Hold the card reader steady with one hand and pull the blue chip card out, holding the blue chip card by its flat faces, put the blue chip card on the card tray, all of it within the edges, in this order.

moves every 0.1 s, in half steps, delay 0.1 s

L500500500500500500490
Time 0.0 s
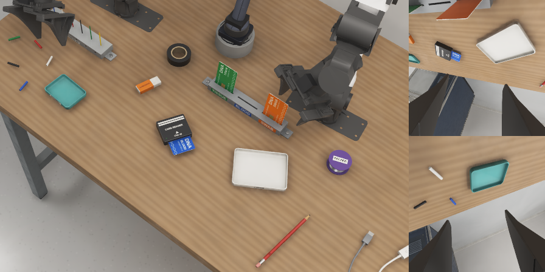C558 R431787492488578438583473451075 L566775440442580488542517411075

R513502493502496502500 L494502498506500500500
R534504481504488504500 L482504495514500503480
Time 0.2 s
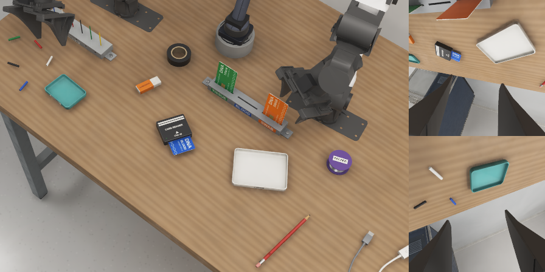C558 R431787492488578438583473451075 L566775440442580488542517411065

R563510463506478506500 L467506491523498508500
R593514445509468509500 L451508484533498511488
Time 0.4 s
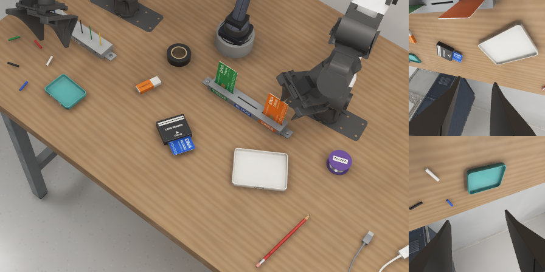C558 R434787490490579439585475454075 L564776439441580492542522412045

R611518437511462511500 L441512481541496513500
R622518432511458511500 L435516479545496514497
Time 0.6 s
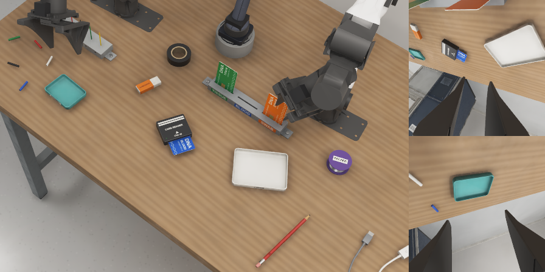C558 R445789483495580441591480465075 L559777437438578501542535416033

R626520432513458511500 L435522479547496514500
R628520432515456511500 L437526479547496514500
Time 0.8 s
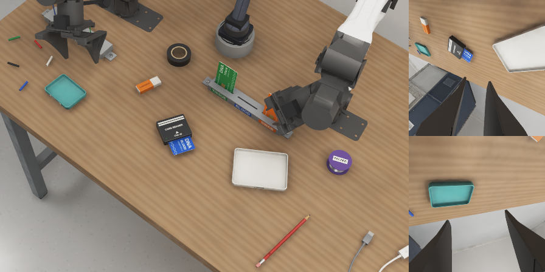C558 R453790479498582442595483473075 L555778436435576509542545421030

R628516430513456513500 L437528481547496514500
R628514430511456513500 L437534479547496514500
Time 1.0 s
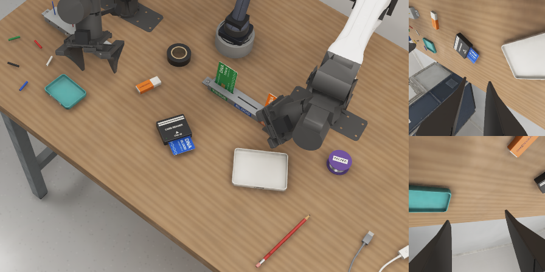C558 R464792473503585447598487485075 L549781434432571519540557429030

R626514430513456513500 L437538479547496514500
R626518430513456513500 L437542479547496514500
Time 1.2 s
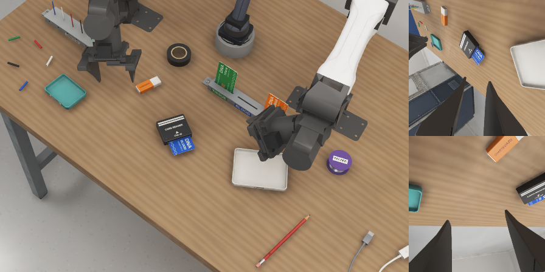C558 R475793467506586450600491497075 L544784433429565527538568438030

R628518432515456513500 L437546479547496514500
R628520434515456513500 L437552479547498514500
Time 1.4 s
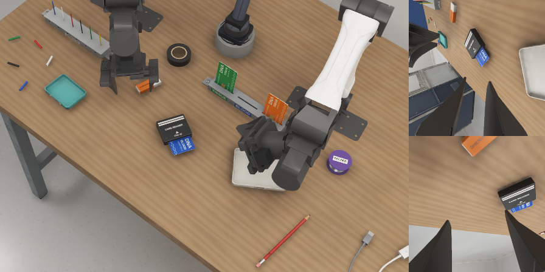C558 R485794460509588454599495510075 L539787431426558535536578449030

R615524443513460511500 L441552481543498513500
R596532452511466511500 L447548486539498511500
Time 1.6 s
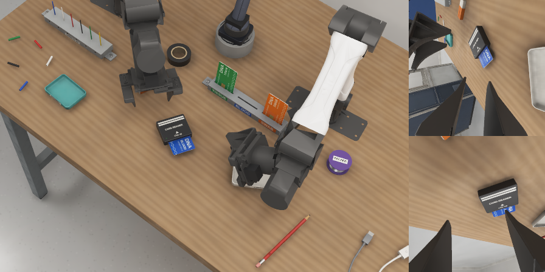C558 R496796454512590459597498523075 L533792429424549542533586460030

R565536469509476509500 L459538489531498509500
R533534485 L471526492522498506500
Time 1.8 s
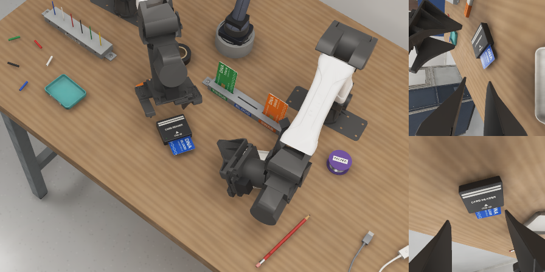C558 R504798450513592463595500532075 L529796428422542546530590470030

R512526497 L482516495514500505500
hold
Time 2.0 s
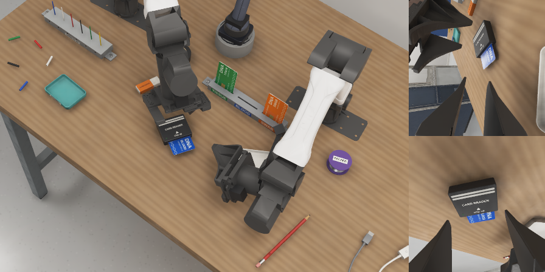C558 R507801449513593465594500535075 L527798427421538548529592476030

hold
L496500500500500500500
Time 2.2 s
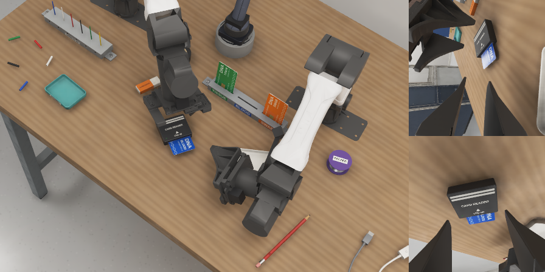C558 R507802449513593465594500535075 L526799427421536549529593478030

hold
L498500500
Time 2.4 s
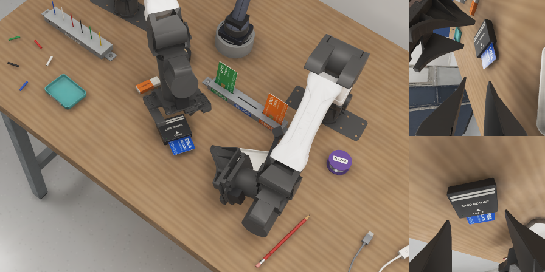C558 R507802449513593465594500535075 L526799427421536549529593477030

hold
R498514498
R498528496502500502500
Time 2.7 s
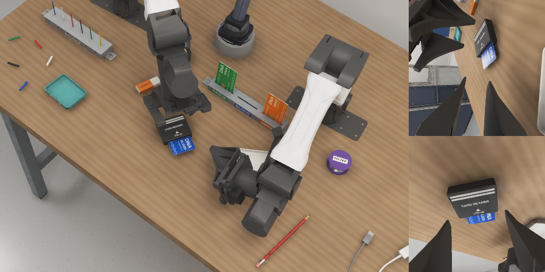C558 R507802449513593465594500535075 L526799427421536549529593478030

R500538498
R500544498502498504500
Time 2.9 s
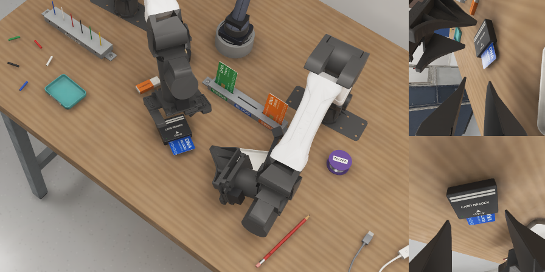C558 R507803448513593465594500535075 L526799427421536549529593477030

R498542498
R498540498
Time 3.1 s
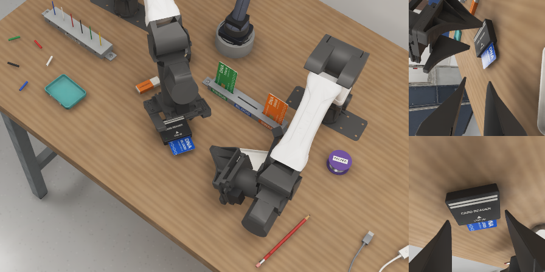C558 R507807448513593465593501536075 L526799427421536549529593477030

R498534500
R500528502
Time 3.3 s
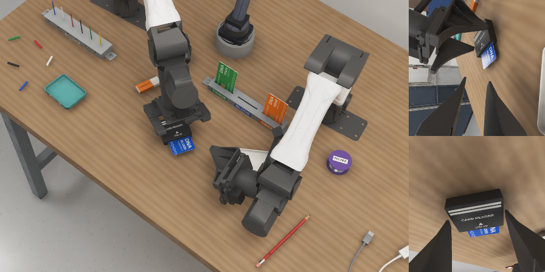C558 R507810448512593465593501536075 L526799427421536549529593477030

R502520502
hold
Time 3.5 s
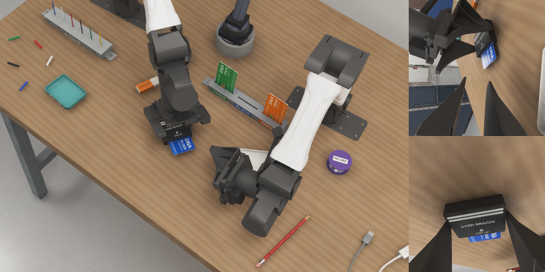C558 R507812448512593465593501536075 L526799427421536549529593477030

hold
R498506502502500500483
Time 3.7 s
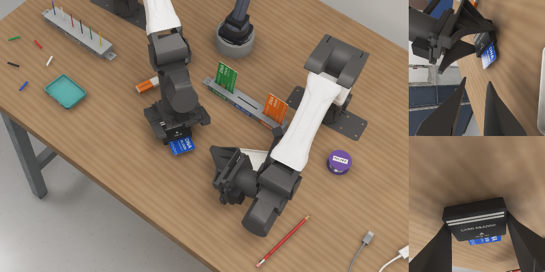C558 R507813448512593465593501536075 L526799427421536549529593477030

hold
hold
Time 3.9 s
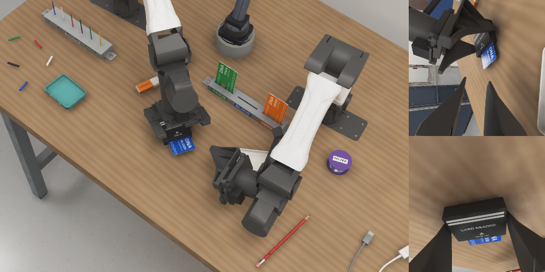C558 R507813448512593465593501535071 L526799427421536549529593477030

R500506502500500502500
hold
R496496502498498498500
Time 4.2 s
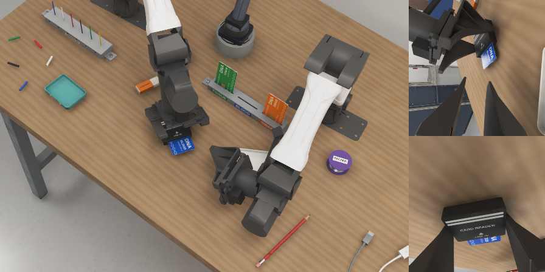C558 R507813448512593465593501536069 L526799427421536549529593477030

R496482504494494494500
R498472504487488487500 L496500506500502500500
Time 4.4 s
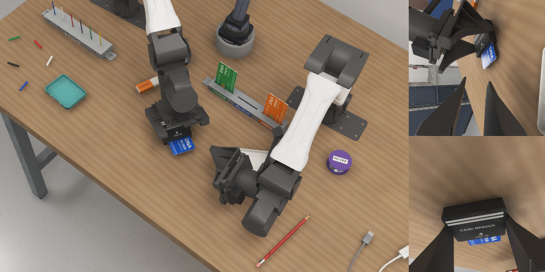C558 R507813448513593465593501536069 L526799427421536549529593477030

R498468502480484480500 L491502511500504502500
R496470498474482474500 L484504523500508502500
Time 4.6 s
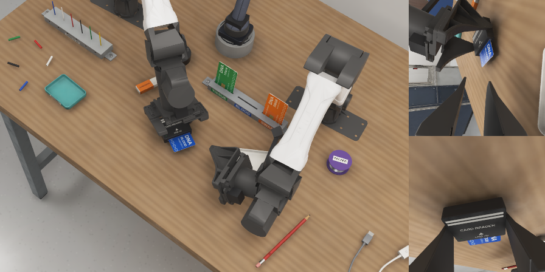C558 R506811449520590462591497541069 L525799427421536549528593477030

R498476498472480472500 L477506532498512502500
R498488500476480474500 L475506536498514502500
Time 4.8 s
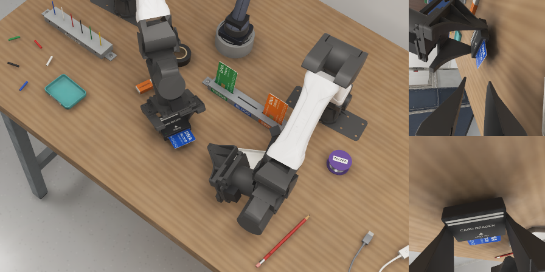C558 R506809449529585456588493546069 L524799430422536552527593475030

R498500506482484478500 L480506530500512500500
R497512510489488485500 L488504521
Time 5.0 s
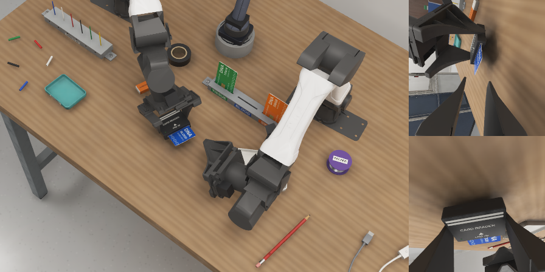C558 R506809449536581454586491550069 L522800432424536554526593474030

R497518512495492490500
R497518510
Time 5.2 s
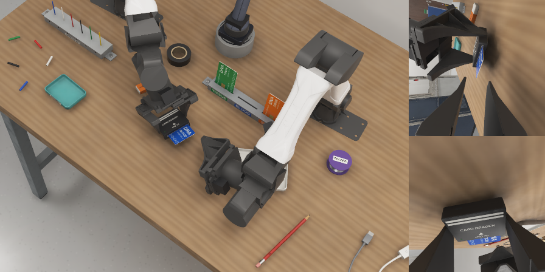C558 R505810450540578453584489553069 L521800433425536555525593474030

hold
hold
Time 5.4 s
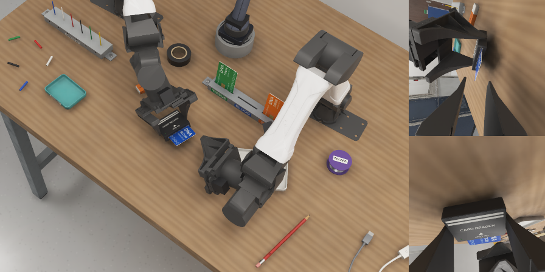C558 R506809448543576450583489555069 L521800433425536555525593474030

L498504504500500500495
L485510513
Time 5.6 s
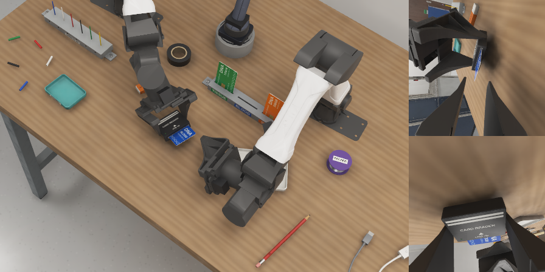C558 R506809448543575450583489555069 L521800433425536555525593474030

L472518522500500500492
L461520531
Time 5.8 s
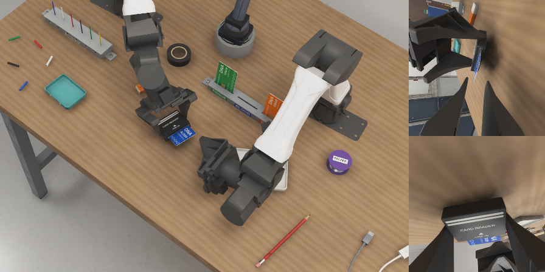C558 R506809448543575450583489555069 L520801434425536555525593474020

L457520533
L457516531500500502500
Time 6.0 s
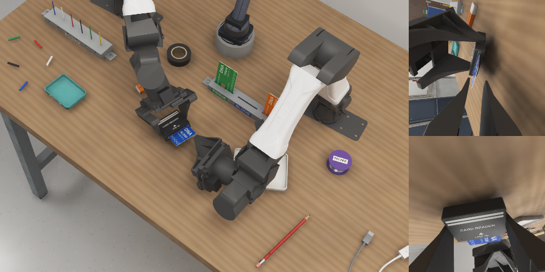C558 R506809448543575450583489555069 L515804438425536556525593474020

L462512527
L470510522
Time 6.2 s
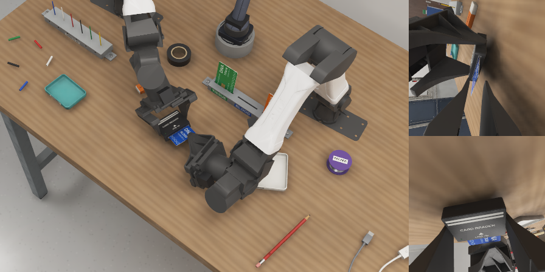C558 R506809448543575450583489555069 L512805440425536556525593474020

L481508517500500500497
hold
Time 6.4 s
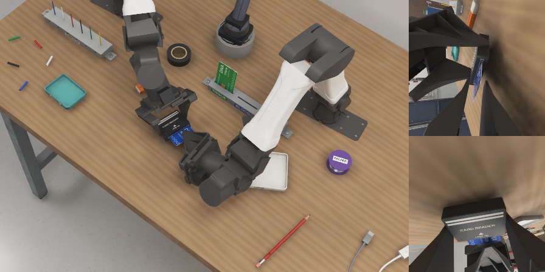C558 R506809448543575450583489555069 L510805441425535555524593474019

L496506506
hold
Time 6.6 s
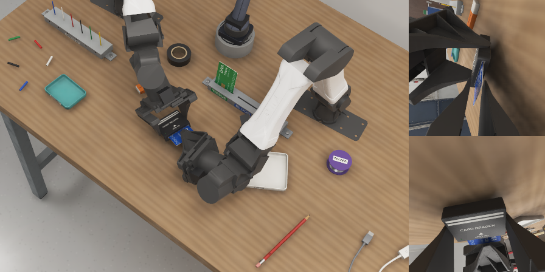C558 R506809448543575450583489555069 L509805442424535555524593474017

L502506504500500498483
hold
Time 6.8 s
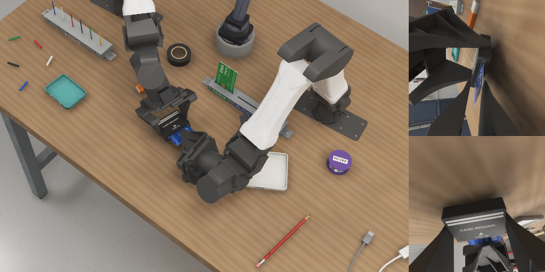C558 R506809448543575450583489555069 L509805442424535555524593474006

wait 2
R492524525512500503500 L500502502
R486542545522502506500 L501498492500498500500
R481562565533504509500 L502494480498496502500
R474572580539504511500 L505488468496494504500
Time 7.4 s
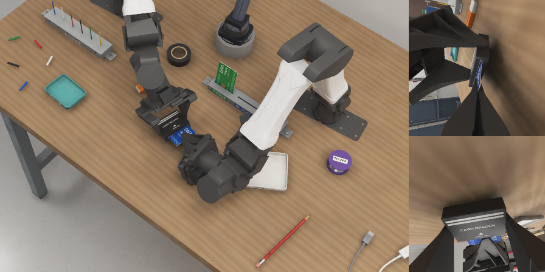C558 R506810448543575450583489555069 L509806441424536555524593473000

R471580592545504514500 L508484454496492506500
R470580596 L512480445494492506500
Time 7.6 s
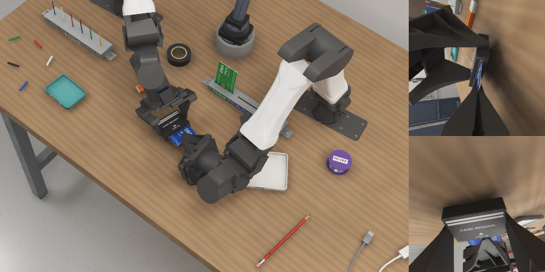C558 R506810449543576450583489554069 L509805441424536554524593473000

R468580594545504514500 L515478441
L517478439
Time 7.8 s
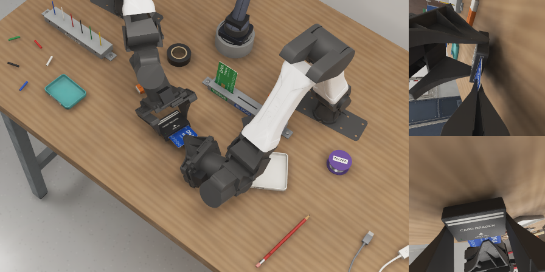C558 R506810449543575450583489554069 L511804438424536554524593473000

L517476439
L517472439492494505500
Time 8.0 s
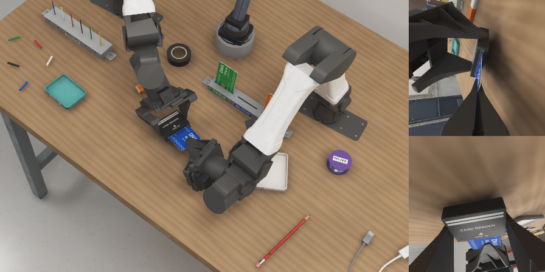C558 R506810449543575450583489554069 L513803436424536554525593473000

L516470445
L509474457
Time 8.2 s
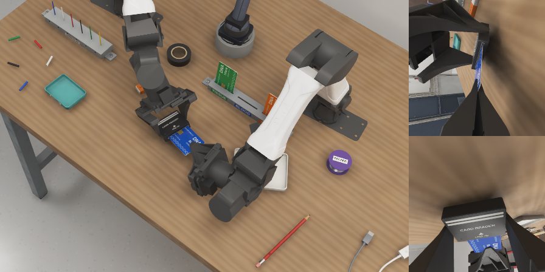C558 R506810448542575450583489554069 L515802432423536553525593472000

hold
hold
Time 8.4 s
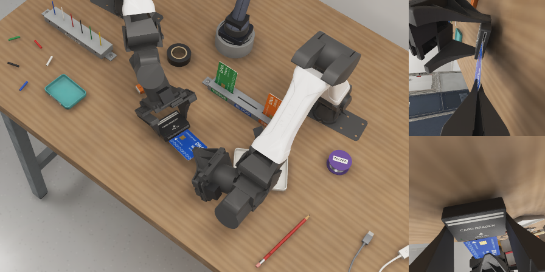C558 R506810449542575450583489554069 L516799427422536550524592470000

hold
R478550568533502509500 L512494497500492496500
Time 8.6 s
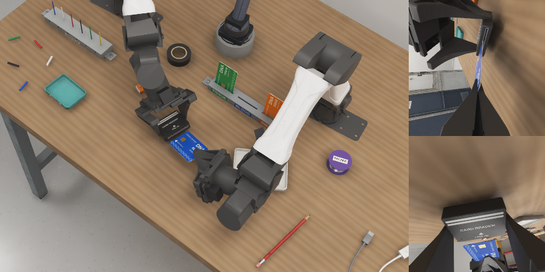C558 R506810449542576450583489554069 L516799427421536550523592470000

R489522541522502506500 L524486496501484492500
R496502522515504507500 L544476496499472486500
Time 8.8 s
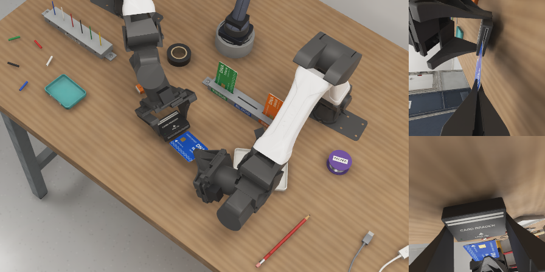C558 R506810448543575450583489555069 L516799426421537549524592470000

R502486502509508509500 L559468493499464482500
R505484492513514515500 L569468491498460478500
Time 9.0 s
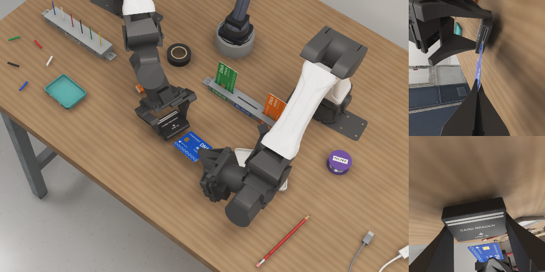C558 R505810450540578452584489553069 L521796426419541542532591473000

R511488485515518519500 L573474492498458478500
R511494487518520526500 L575482494498458478500
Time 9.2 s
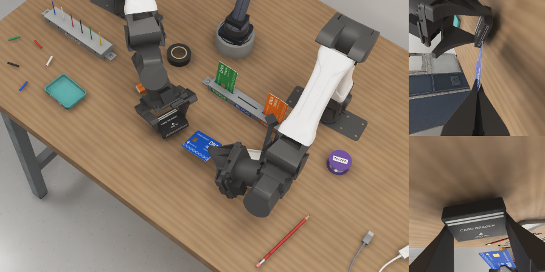C558 R505809450536581453586490551069 L525794425417545534539589476000

R509500491520522526500 L577490494500456476500
R506512494520520524500 L577494494500456476500
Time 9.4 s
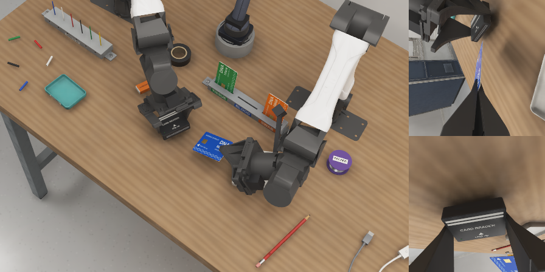C558 R506809449528586456589494545069 L532792425417551523547586480000

R506522496517516519500 L577498494498458476500
R504526496511512513500 L577504494498458476500
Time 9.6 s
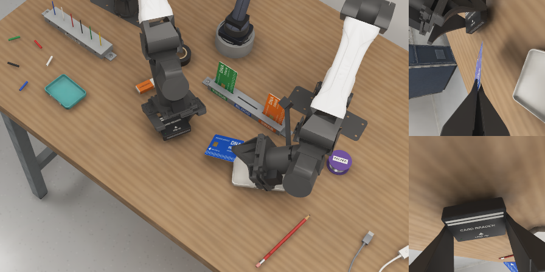C558 R507810448518590461592498539069 L538791424419557512556582487000

R504522496505508508510 L575512494500458478500
R502512496 L565520495500462480500
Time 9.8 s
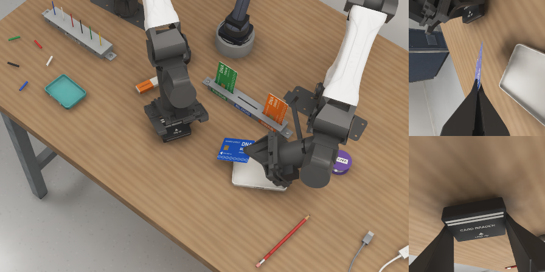C558 R507813449512593464594501535069 L546792423423564499564577495000

L552528496499470484500
L534534499501482490500
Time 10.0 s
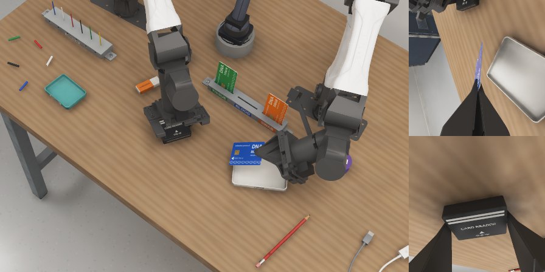C558 R507813448511593464594502534075 L551793423427567492568574501000

L518538499500490494500
L508532501
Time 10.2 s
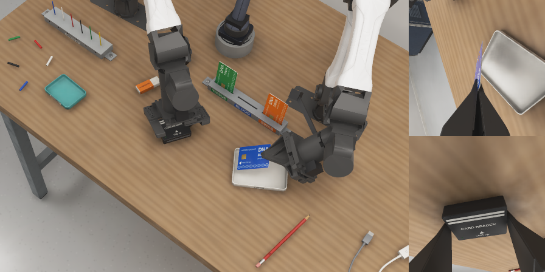C558 R507813448511593464594502534075 L554796422430570488570571505000

L504524498
hold
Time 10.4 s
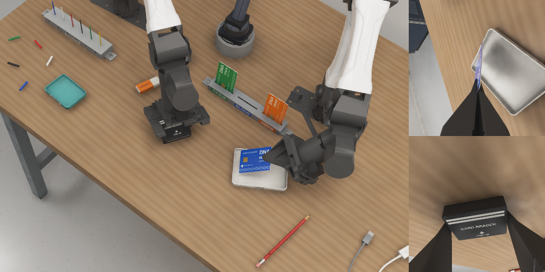C558 R507813448511593464594502534075 L555798422431571487571570506000

hold
hold
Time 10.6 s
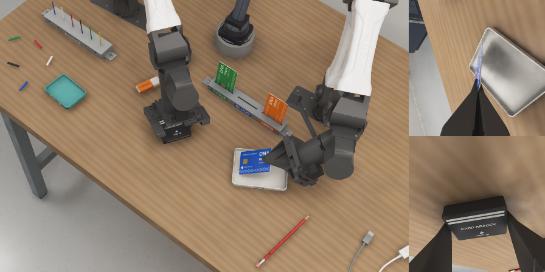C558 R507813448511593464594502534075 L555800422431571486571571506000

L500514502500502498500
L500520502500504496522
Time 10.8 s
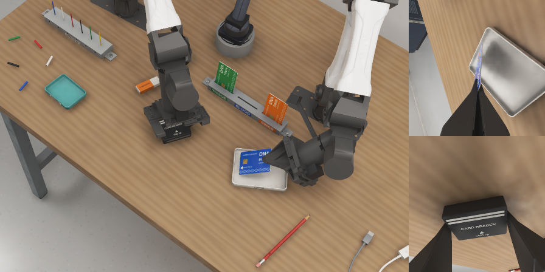C558 R507813448511593464594502534075 L555800422431571487571571505000

L500518502
hold
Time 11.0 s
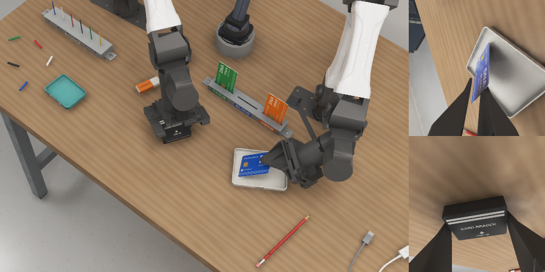C558 R507813448511593464594502534075 L555801422431571487571570505022

L500506502
hold
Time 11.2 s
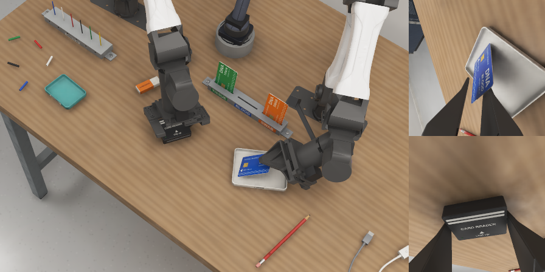C558 R507813448511593464594502534075 L555802422431571487572570505022

R502500500 L506510502
R502490500 L512514503
R504470502 L518520503
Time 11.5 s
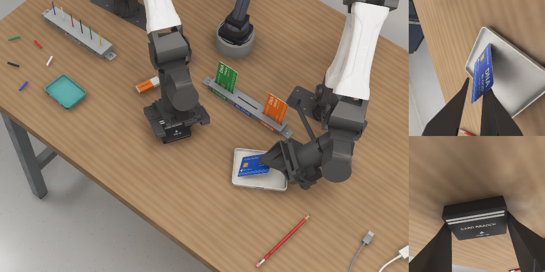C558 R507813448511593464594502534075 L555802422431572487572570505022

R504450502 L522522502
R502426500 L526526504
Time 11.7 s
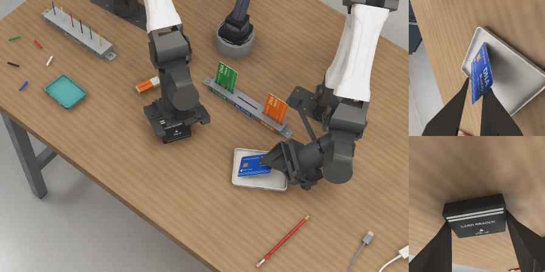C558 R507811448510593465594502534075 L556804423432572488572569504022

R500410498 L528526504
R502416498 L528526504
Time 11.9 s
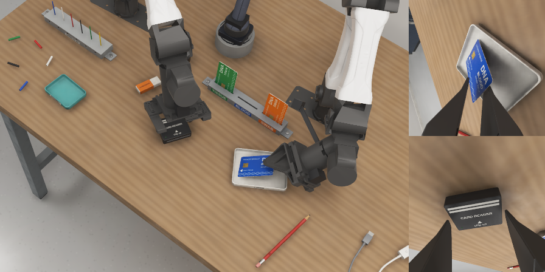C558 R507806449510593465594502534075 L559806423432572487572569504022

R502434500 L528524504
R500462500500500500500 L526510506
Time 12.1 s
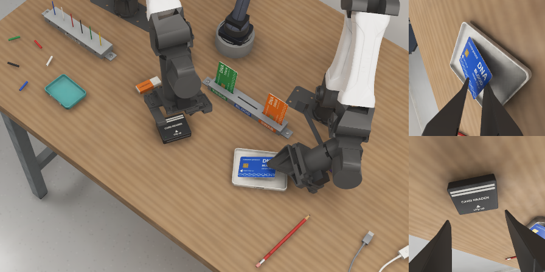C558 R507799448510593465594502534075 L561808423432572487572569504022

L526492506500500500513
R502490500 L529464512502500500500
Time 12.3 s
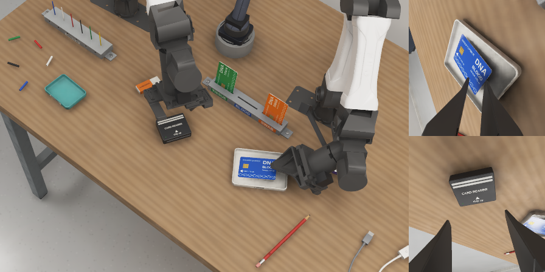C558 R507795448510593465594502534075 L564809423432572487572569504023

L537436513500500500521
L547418516
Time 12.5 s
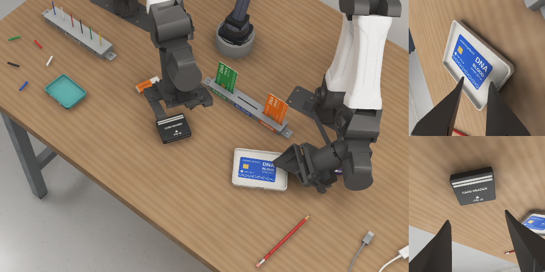C558 R507795448510593465594502534075 L566808424432572488572569505035

L549418520498500500506
L541434519
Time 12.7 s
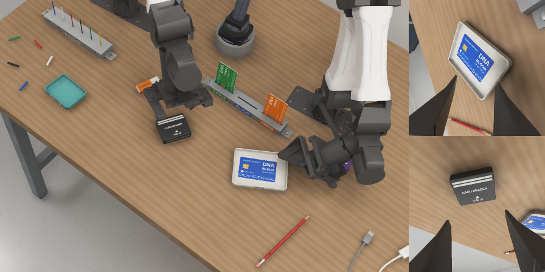C558 R507795448510593465594502534075 L571799426432573488573569505060

L527452516
L515472509
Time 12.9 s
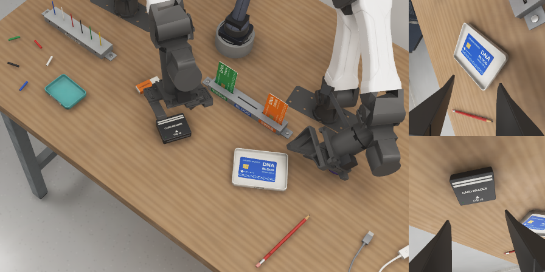C558 R507795448510593465594502534075 L574795427433573488573568505060

hold
L502492498
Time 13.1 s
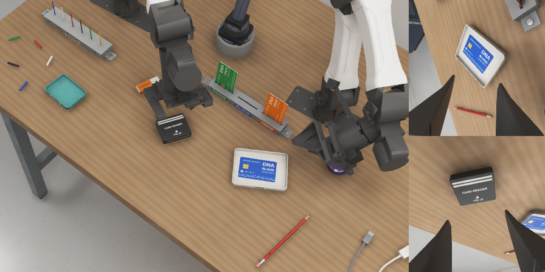C558 R507795448510593465594502534075 L575792429432573488573568505060

hold
hold
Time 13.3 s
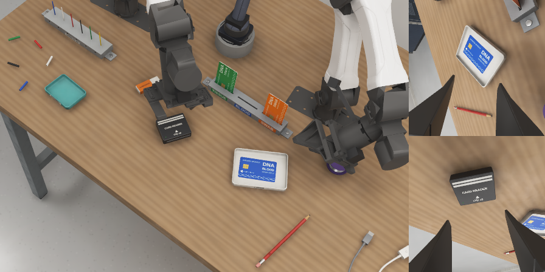C558 R507795448510593465594502534075 L575792429432573489573569505060

hold
hold
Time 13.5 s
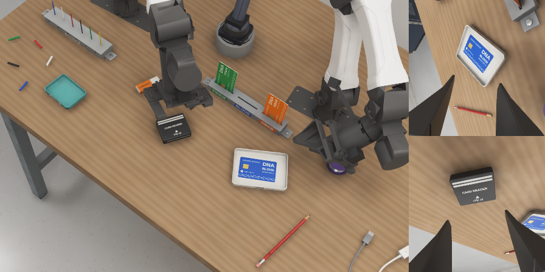C558 R507795448510593465594502534075 L575792429432573488573569505060

hold
hold
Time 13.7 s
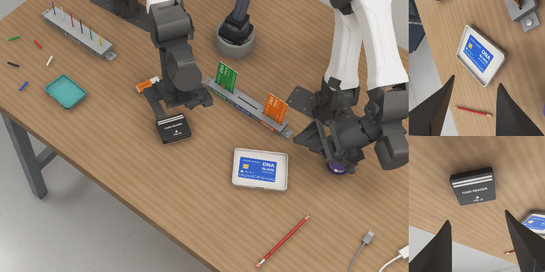C558 R507795448510593465594502534075 L575792429432573488573569505060

hold
hold
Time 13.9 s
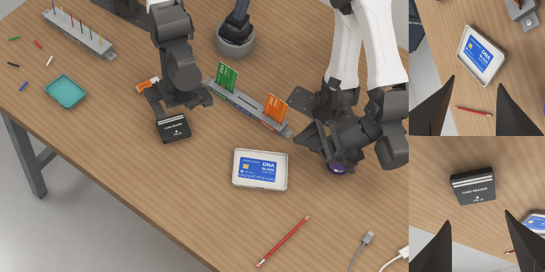C558 R507795448510593465594502534075 L575792429432573488573569505060

hold
hold
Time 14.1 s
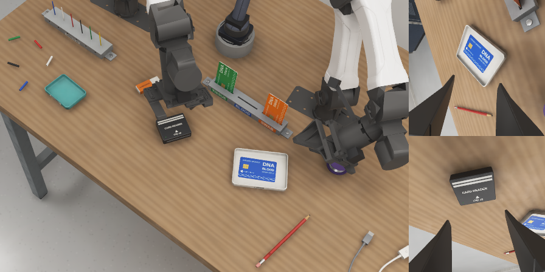C558 R507795448510593465594502534075 L575792429432573488573569505060

done
